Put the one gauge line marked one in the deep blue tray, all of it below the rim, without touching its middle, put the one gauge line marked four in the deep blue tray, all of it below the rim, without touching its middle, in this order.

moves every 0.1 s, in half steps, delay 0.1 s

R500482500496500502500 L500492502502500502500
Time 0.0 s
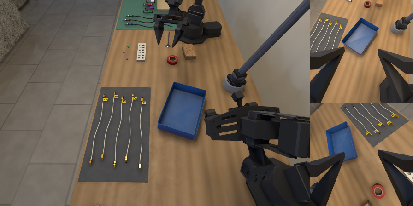C556 R516609396476577440415514552066 L543595307484576563597501523066

L492496499497508508500
L478502496490522515500
L457512492481542526500
L439520490474560536497
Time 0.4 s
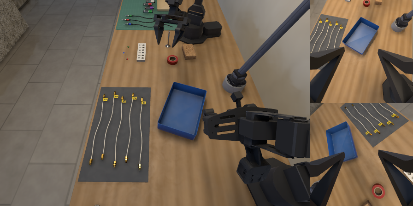C556 R516609396476577440415514552066 L542596306485577562598506517066

L425528490470574541500
L414532491467582545500
L410534493465586545500
L406534495465588545495
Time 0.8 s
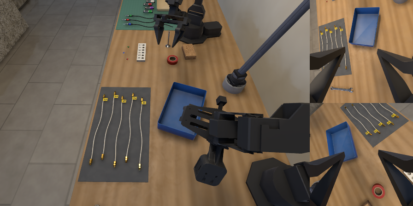C556 R516609396476577440415514552066 L531601304490584553593527475063

L406534495467590545500
L404536494467590545500
L404536492468590543500
L404534494468590543494
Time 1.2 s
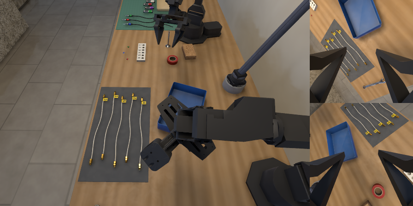C556 R516609396476577440415514552066 L517608303493591541560537429058

L404532494466590543500
L404532494466592543497
L402530492466592543500
L402530492466592541497
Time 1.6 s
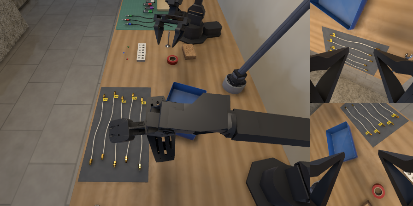C556 R516609396476577440415514552066 L503615301490596528509529405049

L402528492464592539500
L404526494462592536496
L400528492464588535500
L394532491465584533497
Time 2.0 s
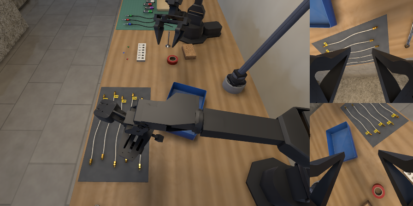C556 R516609396476577440415514552066 L489622299483597516455507411042

L388540491467582533500
L386546491465584533500
L392550493463586532500
L402554494459588532497
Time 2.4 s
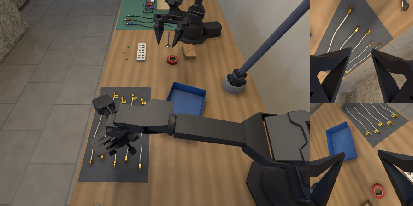C556 R516609396476577440415514552066 L472630298473596507420482442039

L414558497461584530500
L424564498463576526500
L440558502472556521500
L453548503482534514500
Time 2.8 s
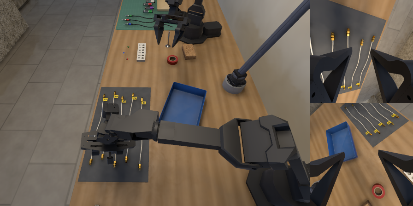C556 R516609396476577440415514552066 L460642296463593502408464489036

L469528505
L480508504
hold
hold
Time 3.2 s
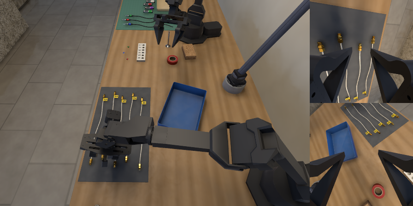C556 R516609396476577440415514552066 L457650297461592501408461500036

L490480503501502508490
L487488507
L485500513501500510500
L484516519501500510500
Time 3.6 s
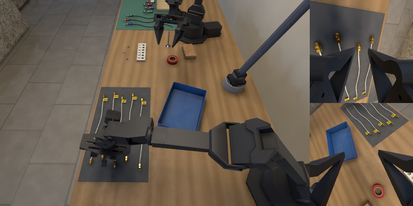C556 R516609396476577440415514552066 L455650297459591501409459501026

L484530522499498512500
L484534520499500512500
L484534517499500510500
L485528511
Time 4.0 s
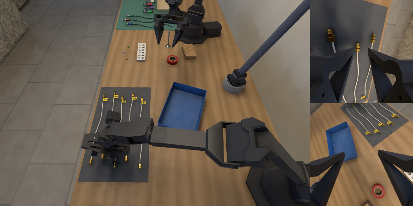C556 R516609396476577440415514552066 L453656299455589500411455500026

L487520507
L489508505
hold
L489492505502500504474
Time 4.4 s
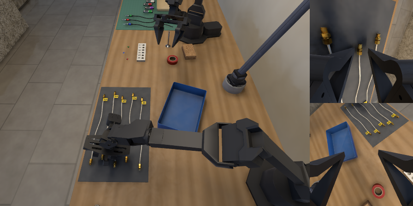C556 R516609396476577440415514552066 L453660300455589500411455500026

hold
hold
hold
L492484503
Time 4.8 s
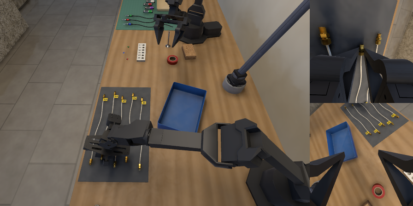C556 R516609396476577440415514552066 L452661300455589500411455500009

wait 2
L492470503
L494452503
L495416506501498506500
L499376512503496508500
L511332529506490519500
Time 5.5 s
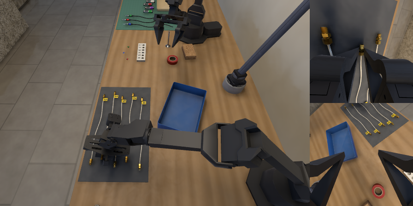C556 R516609396476577440415514552066 L453661300456590499410456500009

L525294547511480529500
L548280565516474540500
L569290577520470542500
L573304594522470544500
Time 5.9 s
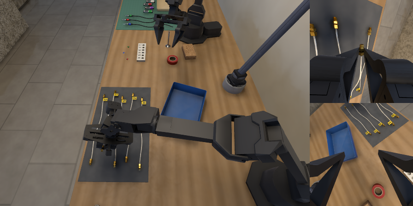C556 R516609396476577440415514552066 L457644305452587498413452490009

L570312605522472542500
L555312610520474540500
L544308605521478536500
L532294582521482530500
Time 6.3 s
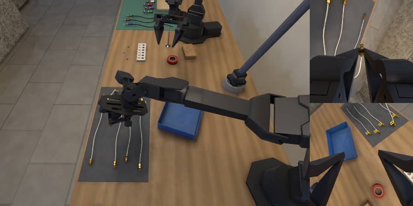C556 R516609396476577440415514552066 L467622320437578496426439470009

L528280557522486524500
L533286533526486519500
L544312522533482511500
L560356524542476504500
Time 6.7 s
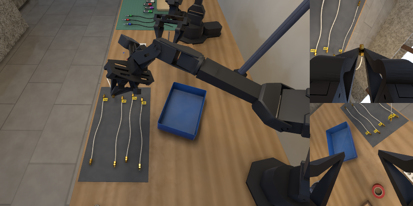C556 R516609396476577440415514552066 L471599331431572496436436458009

L575390530548470499500
L593412535557462494500
L607416537563456488500
L621422536570448483500
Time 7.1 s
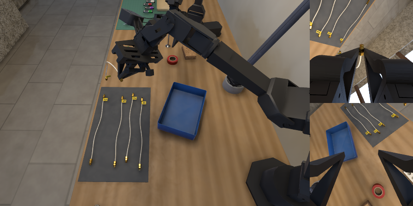C556 R516609396476577440415514552066 L479588336434575500442450436009

L631434537571442475500
L639440542571438471500
L644442545570434467500
L648442547568432465500
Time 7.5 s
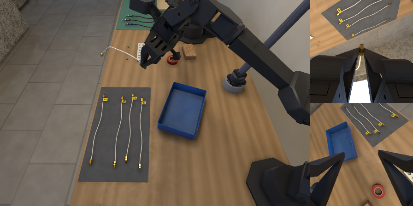C556 R516609396476577440415514552066 L496584344444583509464486408009

L648442547566430464500
L644444547564430464500
L638444546560432464500
L628446543554436463500
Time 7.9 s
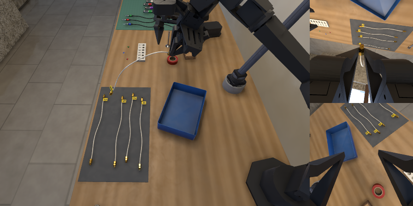C556 R516609396476577440415514552066 L516581353458589519505523403009

L619450540548442465500
L607454533541450470500
L598456524535456473500
L585458517530464479500
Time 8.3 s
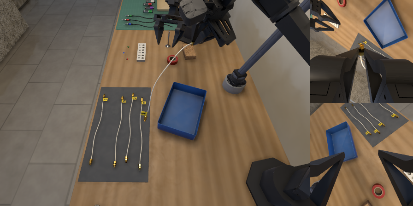C556 R516609396476577440415514552066 L533578361469591528544540420009

L571460511524472484500
L554464505519482490500
L540466500515488493500
hold
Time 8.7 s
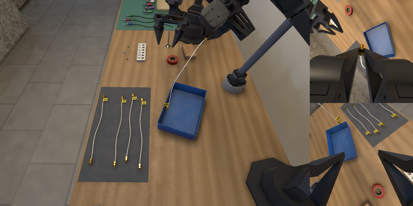C556 R516609396476577440415514552066 L544577365474591532563541434009

hold
hold
hold
hold
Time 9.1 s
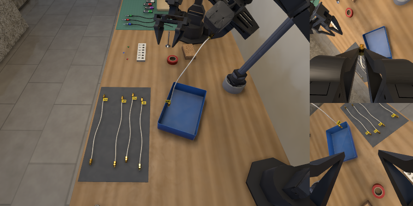C556 R516609396476577440415514552066 L546577366476591533566541437009

hold
hold
hold
hold
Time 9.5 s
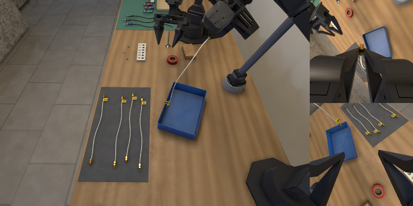C556 R516609396476577440415514552066 L546577366476591533566541437009

hold
hold
hold
hold
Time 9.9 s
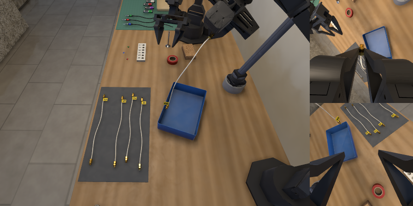C556 R516609396476577440415514552066 L546577366476591533566541437009

hold
hold
hold
hold
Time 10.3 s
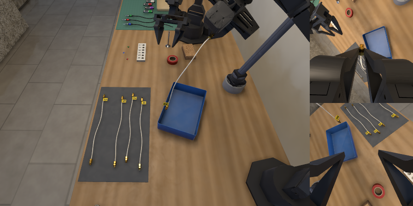C556 R516609396476577440415514552066 L546577366476591533566541437009

hold
hold
hold
hold
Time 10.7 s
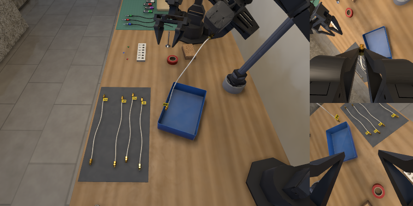C556 R516609396476577440415514552066 L546577366476591533566541437009

hold
hold
hold
hold
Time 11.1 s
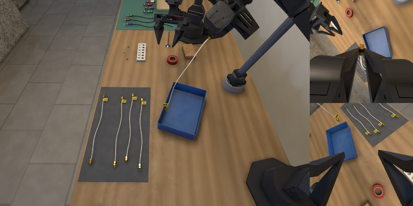C556 R516609396476577440415514552066 L546577366476591533566541437009

hold
hold
hold
hold
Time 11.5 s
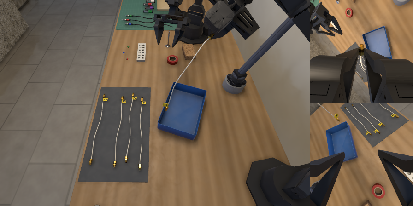C556 R516609396476577440415514552066 L546577366476591533566541437009

hold
hold
hold
L511484489
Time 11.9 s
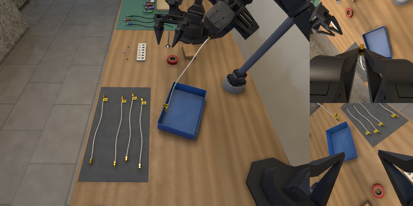C556 R516609396476577440415514552066 L546577366476591533566541437009

L511500487
L510522485
L508536481
L504544478
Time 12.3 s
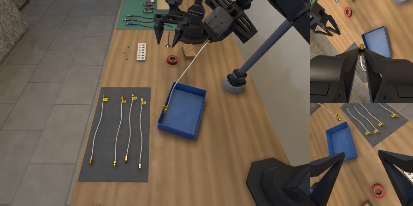C556 R516609396476577440415514552066 L546581365476591533566540437009

L498546476
L490548475
L482548476
L478550480508498505500
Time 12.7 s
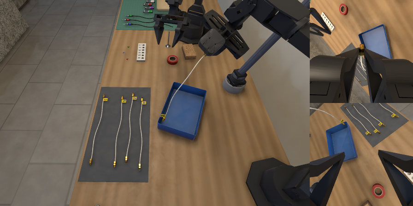C556 R515609396476577440415514552066 L545593363476591533566540437009

L479554486506496501500
L487558491501486490500
L492566497496474478500
L496574502489464465500
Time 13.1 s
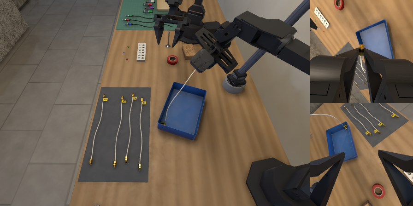C556 R516609396476577440415514552066 L542604361477591533568540438009

L498580504488456457500
L497574506490452455500
L497568510494448455500
L497566512498446458500
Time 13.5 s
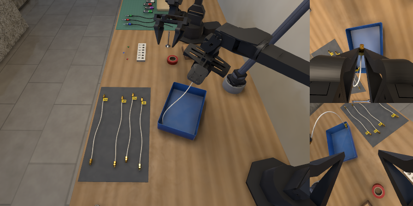C556 R516609396476577440415514552066 L542617361490597524586520454009

L495562514502444460500
L495558514506442462500
L494554516510440465500
L497554514511440467500
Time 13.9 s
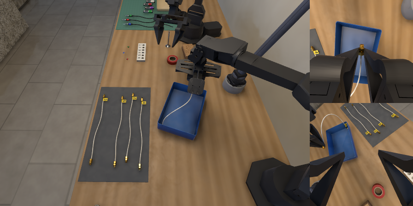C556 R516609396476577440415514552066 L542629363506597522598498482009

L497554512513440471500
L497550510513446475500
L497542508512452479500
L498532504512462483500
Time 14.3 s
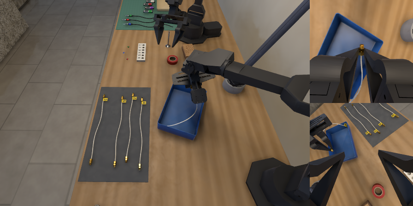C556 R515609396476577440415514552066 L542637365514594531597481514009

L498520504509472489500
L498510502507482495500
hold
hold
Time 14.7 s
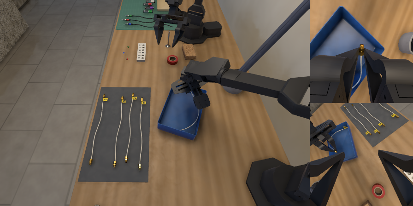C556 R515609396476577440415514552066 L542642365515591538592473529009

hold
L497506506502494498500
L497518512500492496500
L496534516501488494500
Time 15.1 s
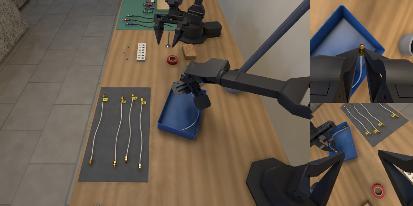C556 R515609396476577440415514552066 L542643365515591538591473530009

L496542516499488494500
L496542518501486494500
L498544516501488494500
L501546514500488496500
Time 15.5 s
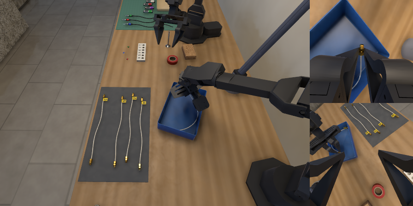C556 R515609396476577440415514552066 L541649367516591538588470536009

L503550512500490498500
L503544510
L503534508502494500519
L503520506
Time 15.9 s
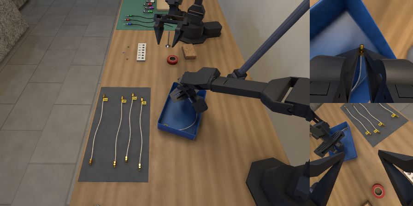C556 R515609396476577440415514552066 L541658369515591538586468541009

hold
hold
hold
hold
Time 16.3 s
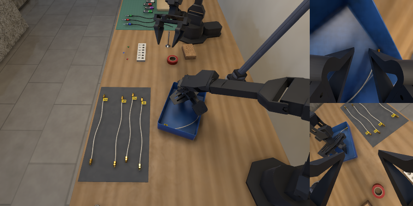C556 R515609396476577440415514552066 L542661369515591539585468542028

L504472502
L508448501
L512412497
L508372499503502506500
L488342497502508520500
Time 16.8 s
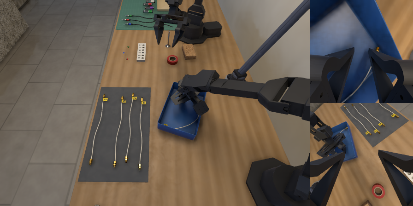C556 R515609396476577440415514552066 L543660368517591537584467543028

L462336496499516532503
L424362492494522542500
L392396493491526545500
L366428491487528547500
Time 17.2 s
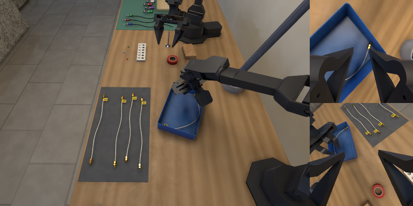C556 R515609396476577440415514552066 L540642367511594532589477538031

L352460489483528545504
L345484486480526542500
L342492488478526542500
L344508490476526540500
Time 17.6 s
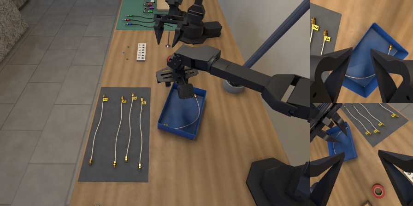C556 R515609396476577440415514552066 L519635365492597524597502524035

L354524493476524538500
L378542496479522534500
L405552501481518528500
L435548506488512521500
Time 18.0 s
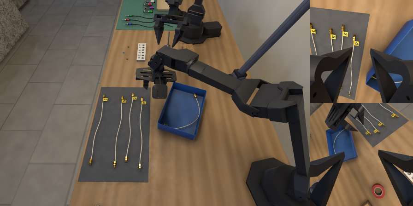C556 R516609396476577440415514552066 L497640363476596513597523509035

L457538508495508514500
L473518507499504510500
hold
L487488505
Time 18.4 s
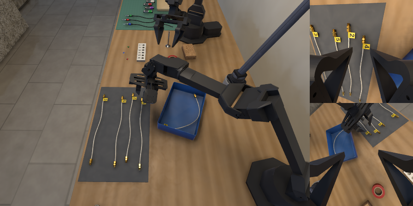C556 R515609396476577440415514552066 L490650364470595508596530501035

hold
L491484505504500504491
L493490509
L493500513505500507500
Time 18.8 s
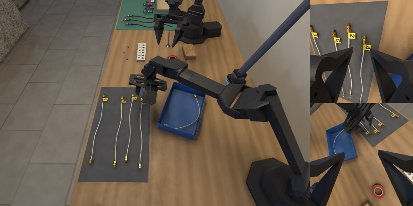C556 R515609396476577440415514552066 L490651364470595508595530501029

L494514520507500509500
L496526524507498509500
L498536522505498507500
L496536520505500507500
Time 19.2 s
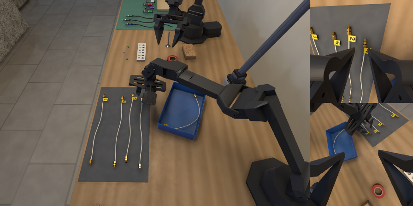C556 R515609396476577440415514552066 L489654366467594510595532503026

L494528516
L495520512
L497510508
hold
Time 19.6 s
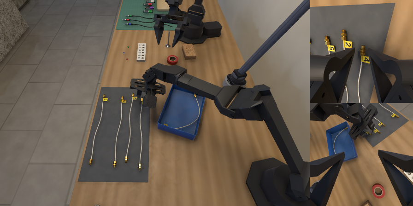C556 R515609396476577440415514552066 L488660368466593511594534503026

hold
L497490506502500502474
hold
L498490504
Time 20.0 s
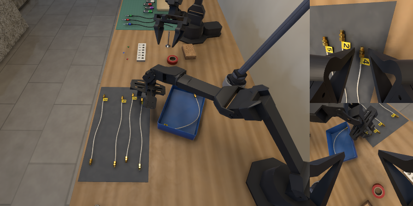C556 R515609396476577440415514552066 L488661368466593511594534503021

hold
hold
hold
hold
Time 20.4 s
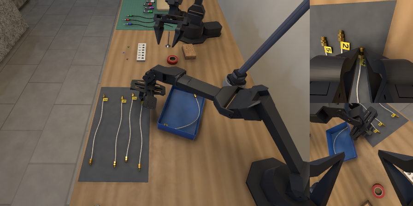C556 R515609396476577440415514552066 L488662368466593511594534503009

hold
L496472504
L496454504
L500418500
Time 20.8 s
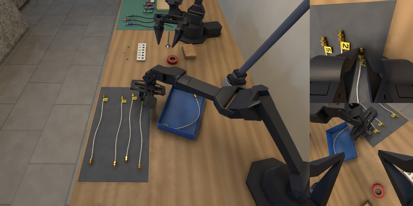C556 R515609396476577440415514552066 L488662368466593511594534503009

L503378494504502504500
L514336483505508507500
L525294468507514509500
L539280448509520509500
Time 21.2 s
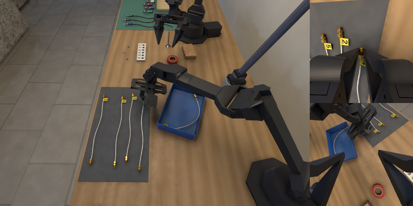C556 R515609396476577440415514552066 L491657366469595508595531501009

L551290429507522509500
L553302411507524509500
L547312396507522507500
L535318387509520507500
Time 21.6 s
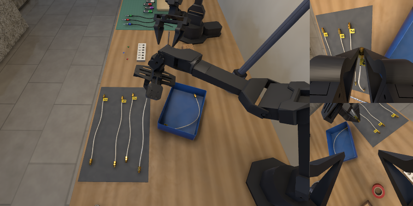C556 R515609396476577440415514552066 L497632357470595513594531489009

L525318388509518507500
L523308410509512509500
L524298440511506511500
L528298479515500514500
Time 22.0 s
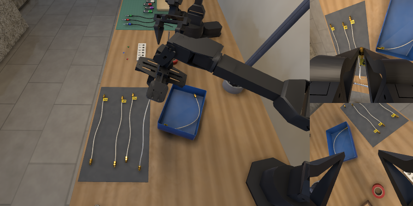C556 R515609396476577440415514552066 L502610341472595517593531479009

L538312506519496514500
L552344525523492510500
L564380543523490508500
L577408558526490505500
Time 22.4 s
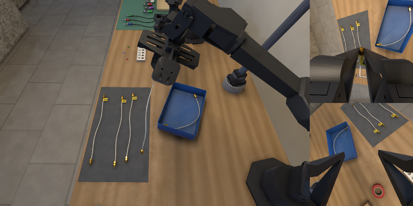C556 R515609396476577440415514552066 L505587340469593522592535483009

R500484498 L588418567528488503500
L595424572530488501500
L597432572528488501500
L594438568526490501500
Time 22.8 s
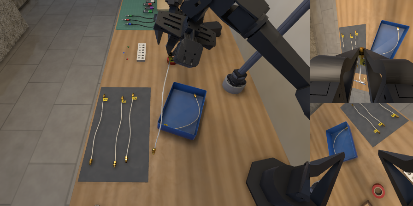C556 R515609396476577440415514552066 L515580351469590530594534495009

L586440561524490500500
L575440550522492502500
L564444539520492502500
L550448525518496504500
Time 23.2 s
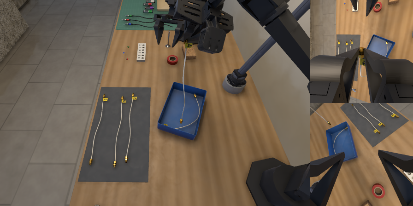C556 R515609396476577440415514552066 L527576362470588537595530504009

L539452514516496506500
hold
L520460496
hold
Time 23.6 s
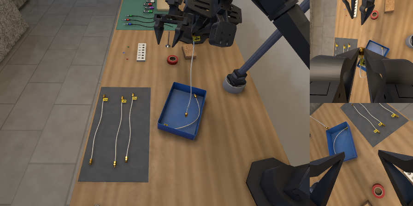C556 R515609396476577440415514552066 L532575367470587540595529508009

hold
hold
hold
hold
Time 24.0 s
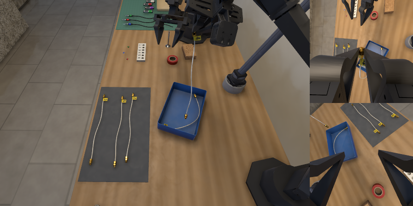C556 R515609396476577440415514552066 L533575368470587540595529508009

hold
hold
hold
hold
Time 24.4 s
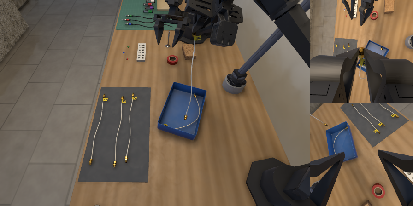C556 R515609396476577440415514552066 L533575368470587540595529508009

hold
hold
hold
hold
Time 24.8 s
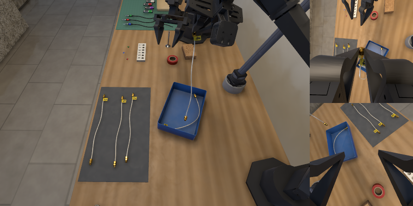C556 R515609396476577440415514552066 L533575368470587540595529508009

hold
hold
hold
hold
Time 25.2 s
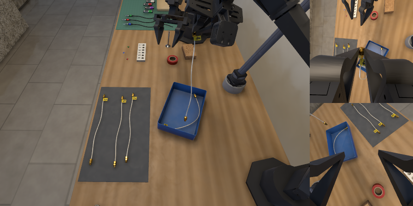C556 R515609396476577440415514552066 L533575368470587540595529508009

hold
hold
hold
L516462504
L521464514509500507500
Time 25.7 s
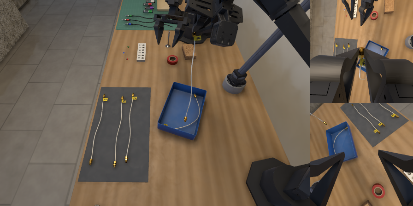C556 R515609396476577440415514552066 L533575368470587540595529508009

L530472519
L536488518
L541502508
L545504496
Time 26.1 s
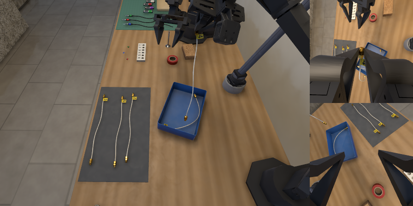C556 R515609396476577440415514552066 L536576372470586541595529509009

L545502488
L546504484
L544508482
L540510482506502505500
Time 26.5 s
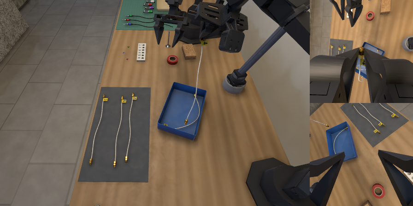C556 R515609396476577440415514552066 L542583372470586541595529509009

L538514480
L534516479
L528518477
L521518474
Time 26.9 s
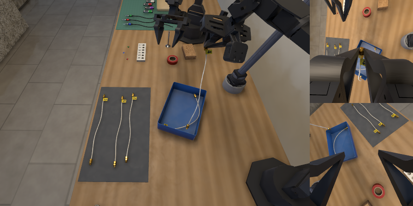C556 R515609396476577440415514552066 L547590370470587540595529508009

L515518473
L511518473
L508520477
L506524479
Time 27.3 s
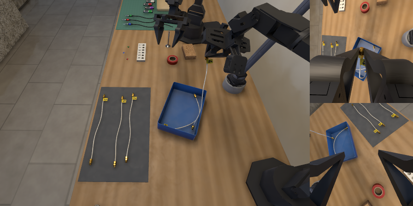C556 R516609396476577440415514552066 L549598367470586540595529508009

L501530486505506507500
L493538489501514508500
L484548496495526512500
L476562500490538515500
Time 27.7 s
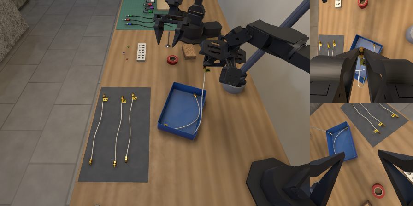C556 R515609396476577440415514552066 L548606365470586541595531503009

L469580507486548517500
L469596511484556517500
L469598513484560517500
L471596511488562517500
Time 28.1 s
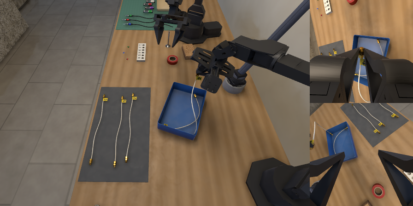C556 R516609396476577440415514552066 L544619366474587542588539474009

L471586511490562515500
L473578509492562515500
L477564510495556512500
L481554508497548510500
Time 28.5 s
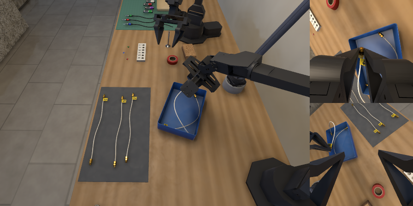C556 R516609396476577440415514552066 L540633368481588544569543442009

L487538505499536508500
L489524505501526506500
hold
L496504502
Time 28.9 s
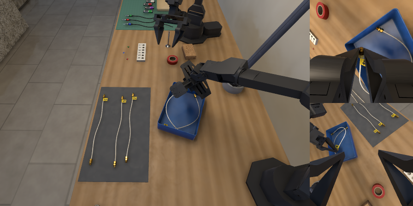C556 R516609396476577440415514552066 L539640369488588545553545428009

hold
hold
hold
hold
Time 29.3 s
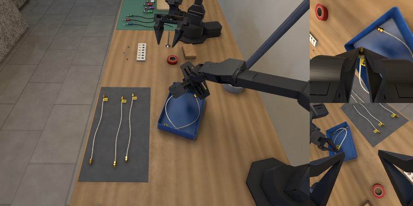C556 R516609396476577440415514552066 L539640369488588546552545427009

hold
hold
hold
L494508501502502500500
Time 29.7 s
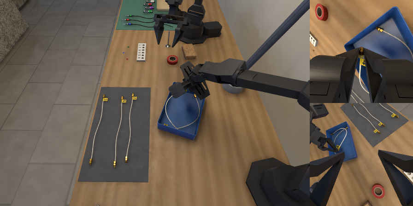C556 R516609396476577440415514552066 L539640369488588546552545427009

L492520503500504500500
L489532507500506498500
L491538509498506498500
L491538511500506498500
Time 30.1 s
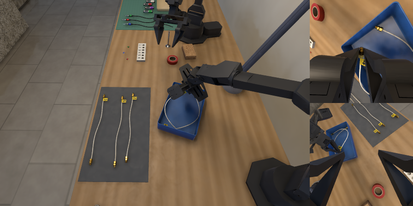C556 R516609396476577440415514552066 L538645369491589545551543425009

L489536511500504498500
L489534511500504498500
L491534511502504500500
L491534511504506502500
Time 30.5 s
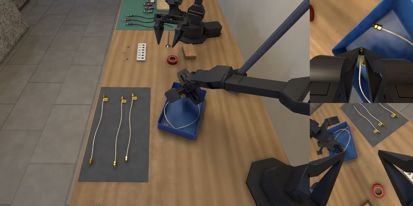C556 R516609396476577440415514552066 L538652370494590544549540423009

L491534511504506502500
L495532508
L497528506502502500519
L498516504
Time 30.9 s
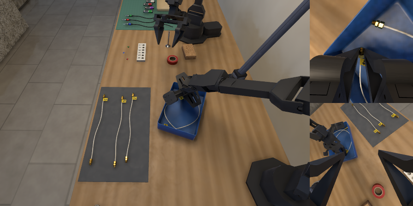C556 R516609396476577440415514552066 L538658371495589544546541422009

hold
L498500502
hold
hold
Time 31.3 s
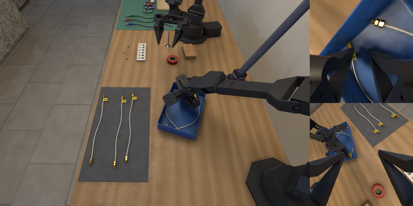C556 R516609396476577440415514552066 L538661371496589545546541421028

L494474501
L492450501502500502503
L484416500502500502500
L476378504503500506506
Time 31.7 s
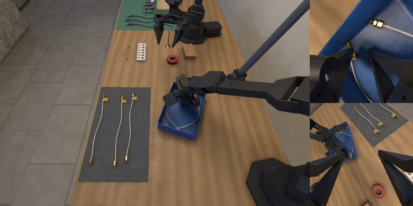C556 R516609396476577440415514552066 L538660370497590543547539421031

L474342503503498514500
L480328496500496522500
L498330480495496530500
L518340464492496535500
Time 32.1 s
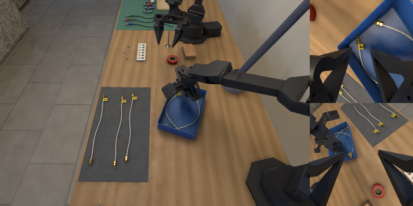C556 R516609396476577440415514552066 L536645369494592539547537420036

L529360453492496535500
L535384447495496530500
L533410453498498522500
L526430462
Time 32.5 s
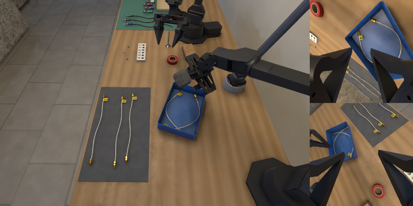C556 R516609396476577440415514552066 L540629362480592533544539419036

L517448476
hold
hold
hold
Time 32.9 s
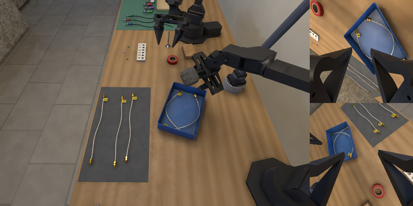C556 R516609396476577440415514552066 L542625359477592532543539418036

hold
hold
hold
hold
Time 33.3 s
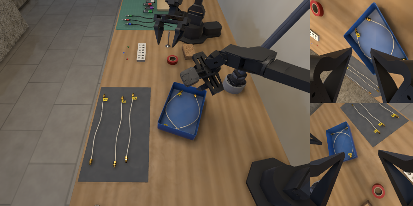C556 R516609396476577440415514552066 L542625359477592531543539418036

hold
hold
hold
hold
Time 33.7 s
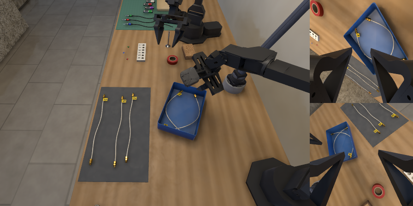C556 R516609396476577440415514552066 L542625359477592531543539418036

done
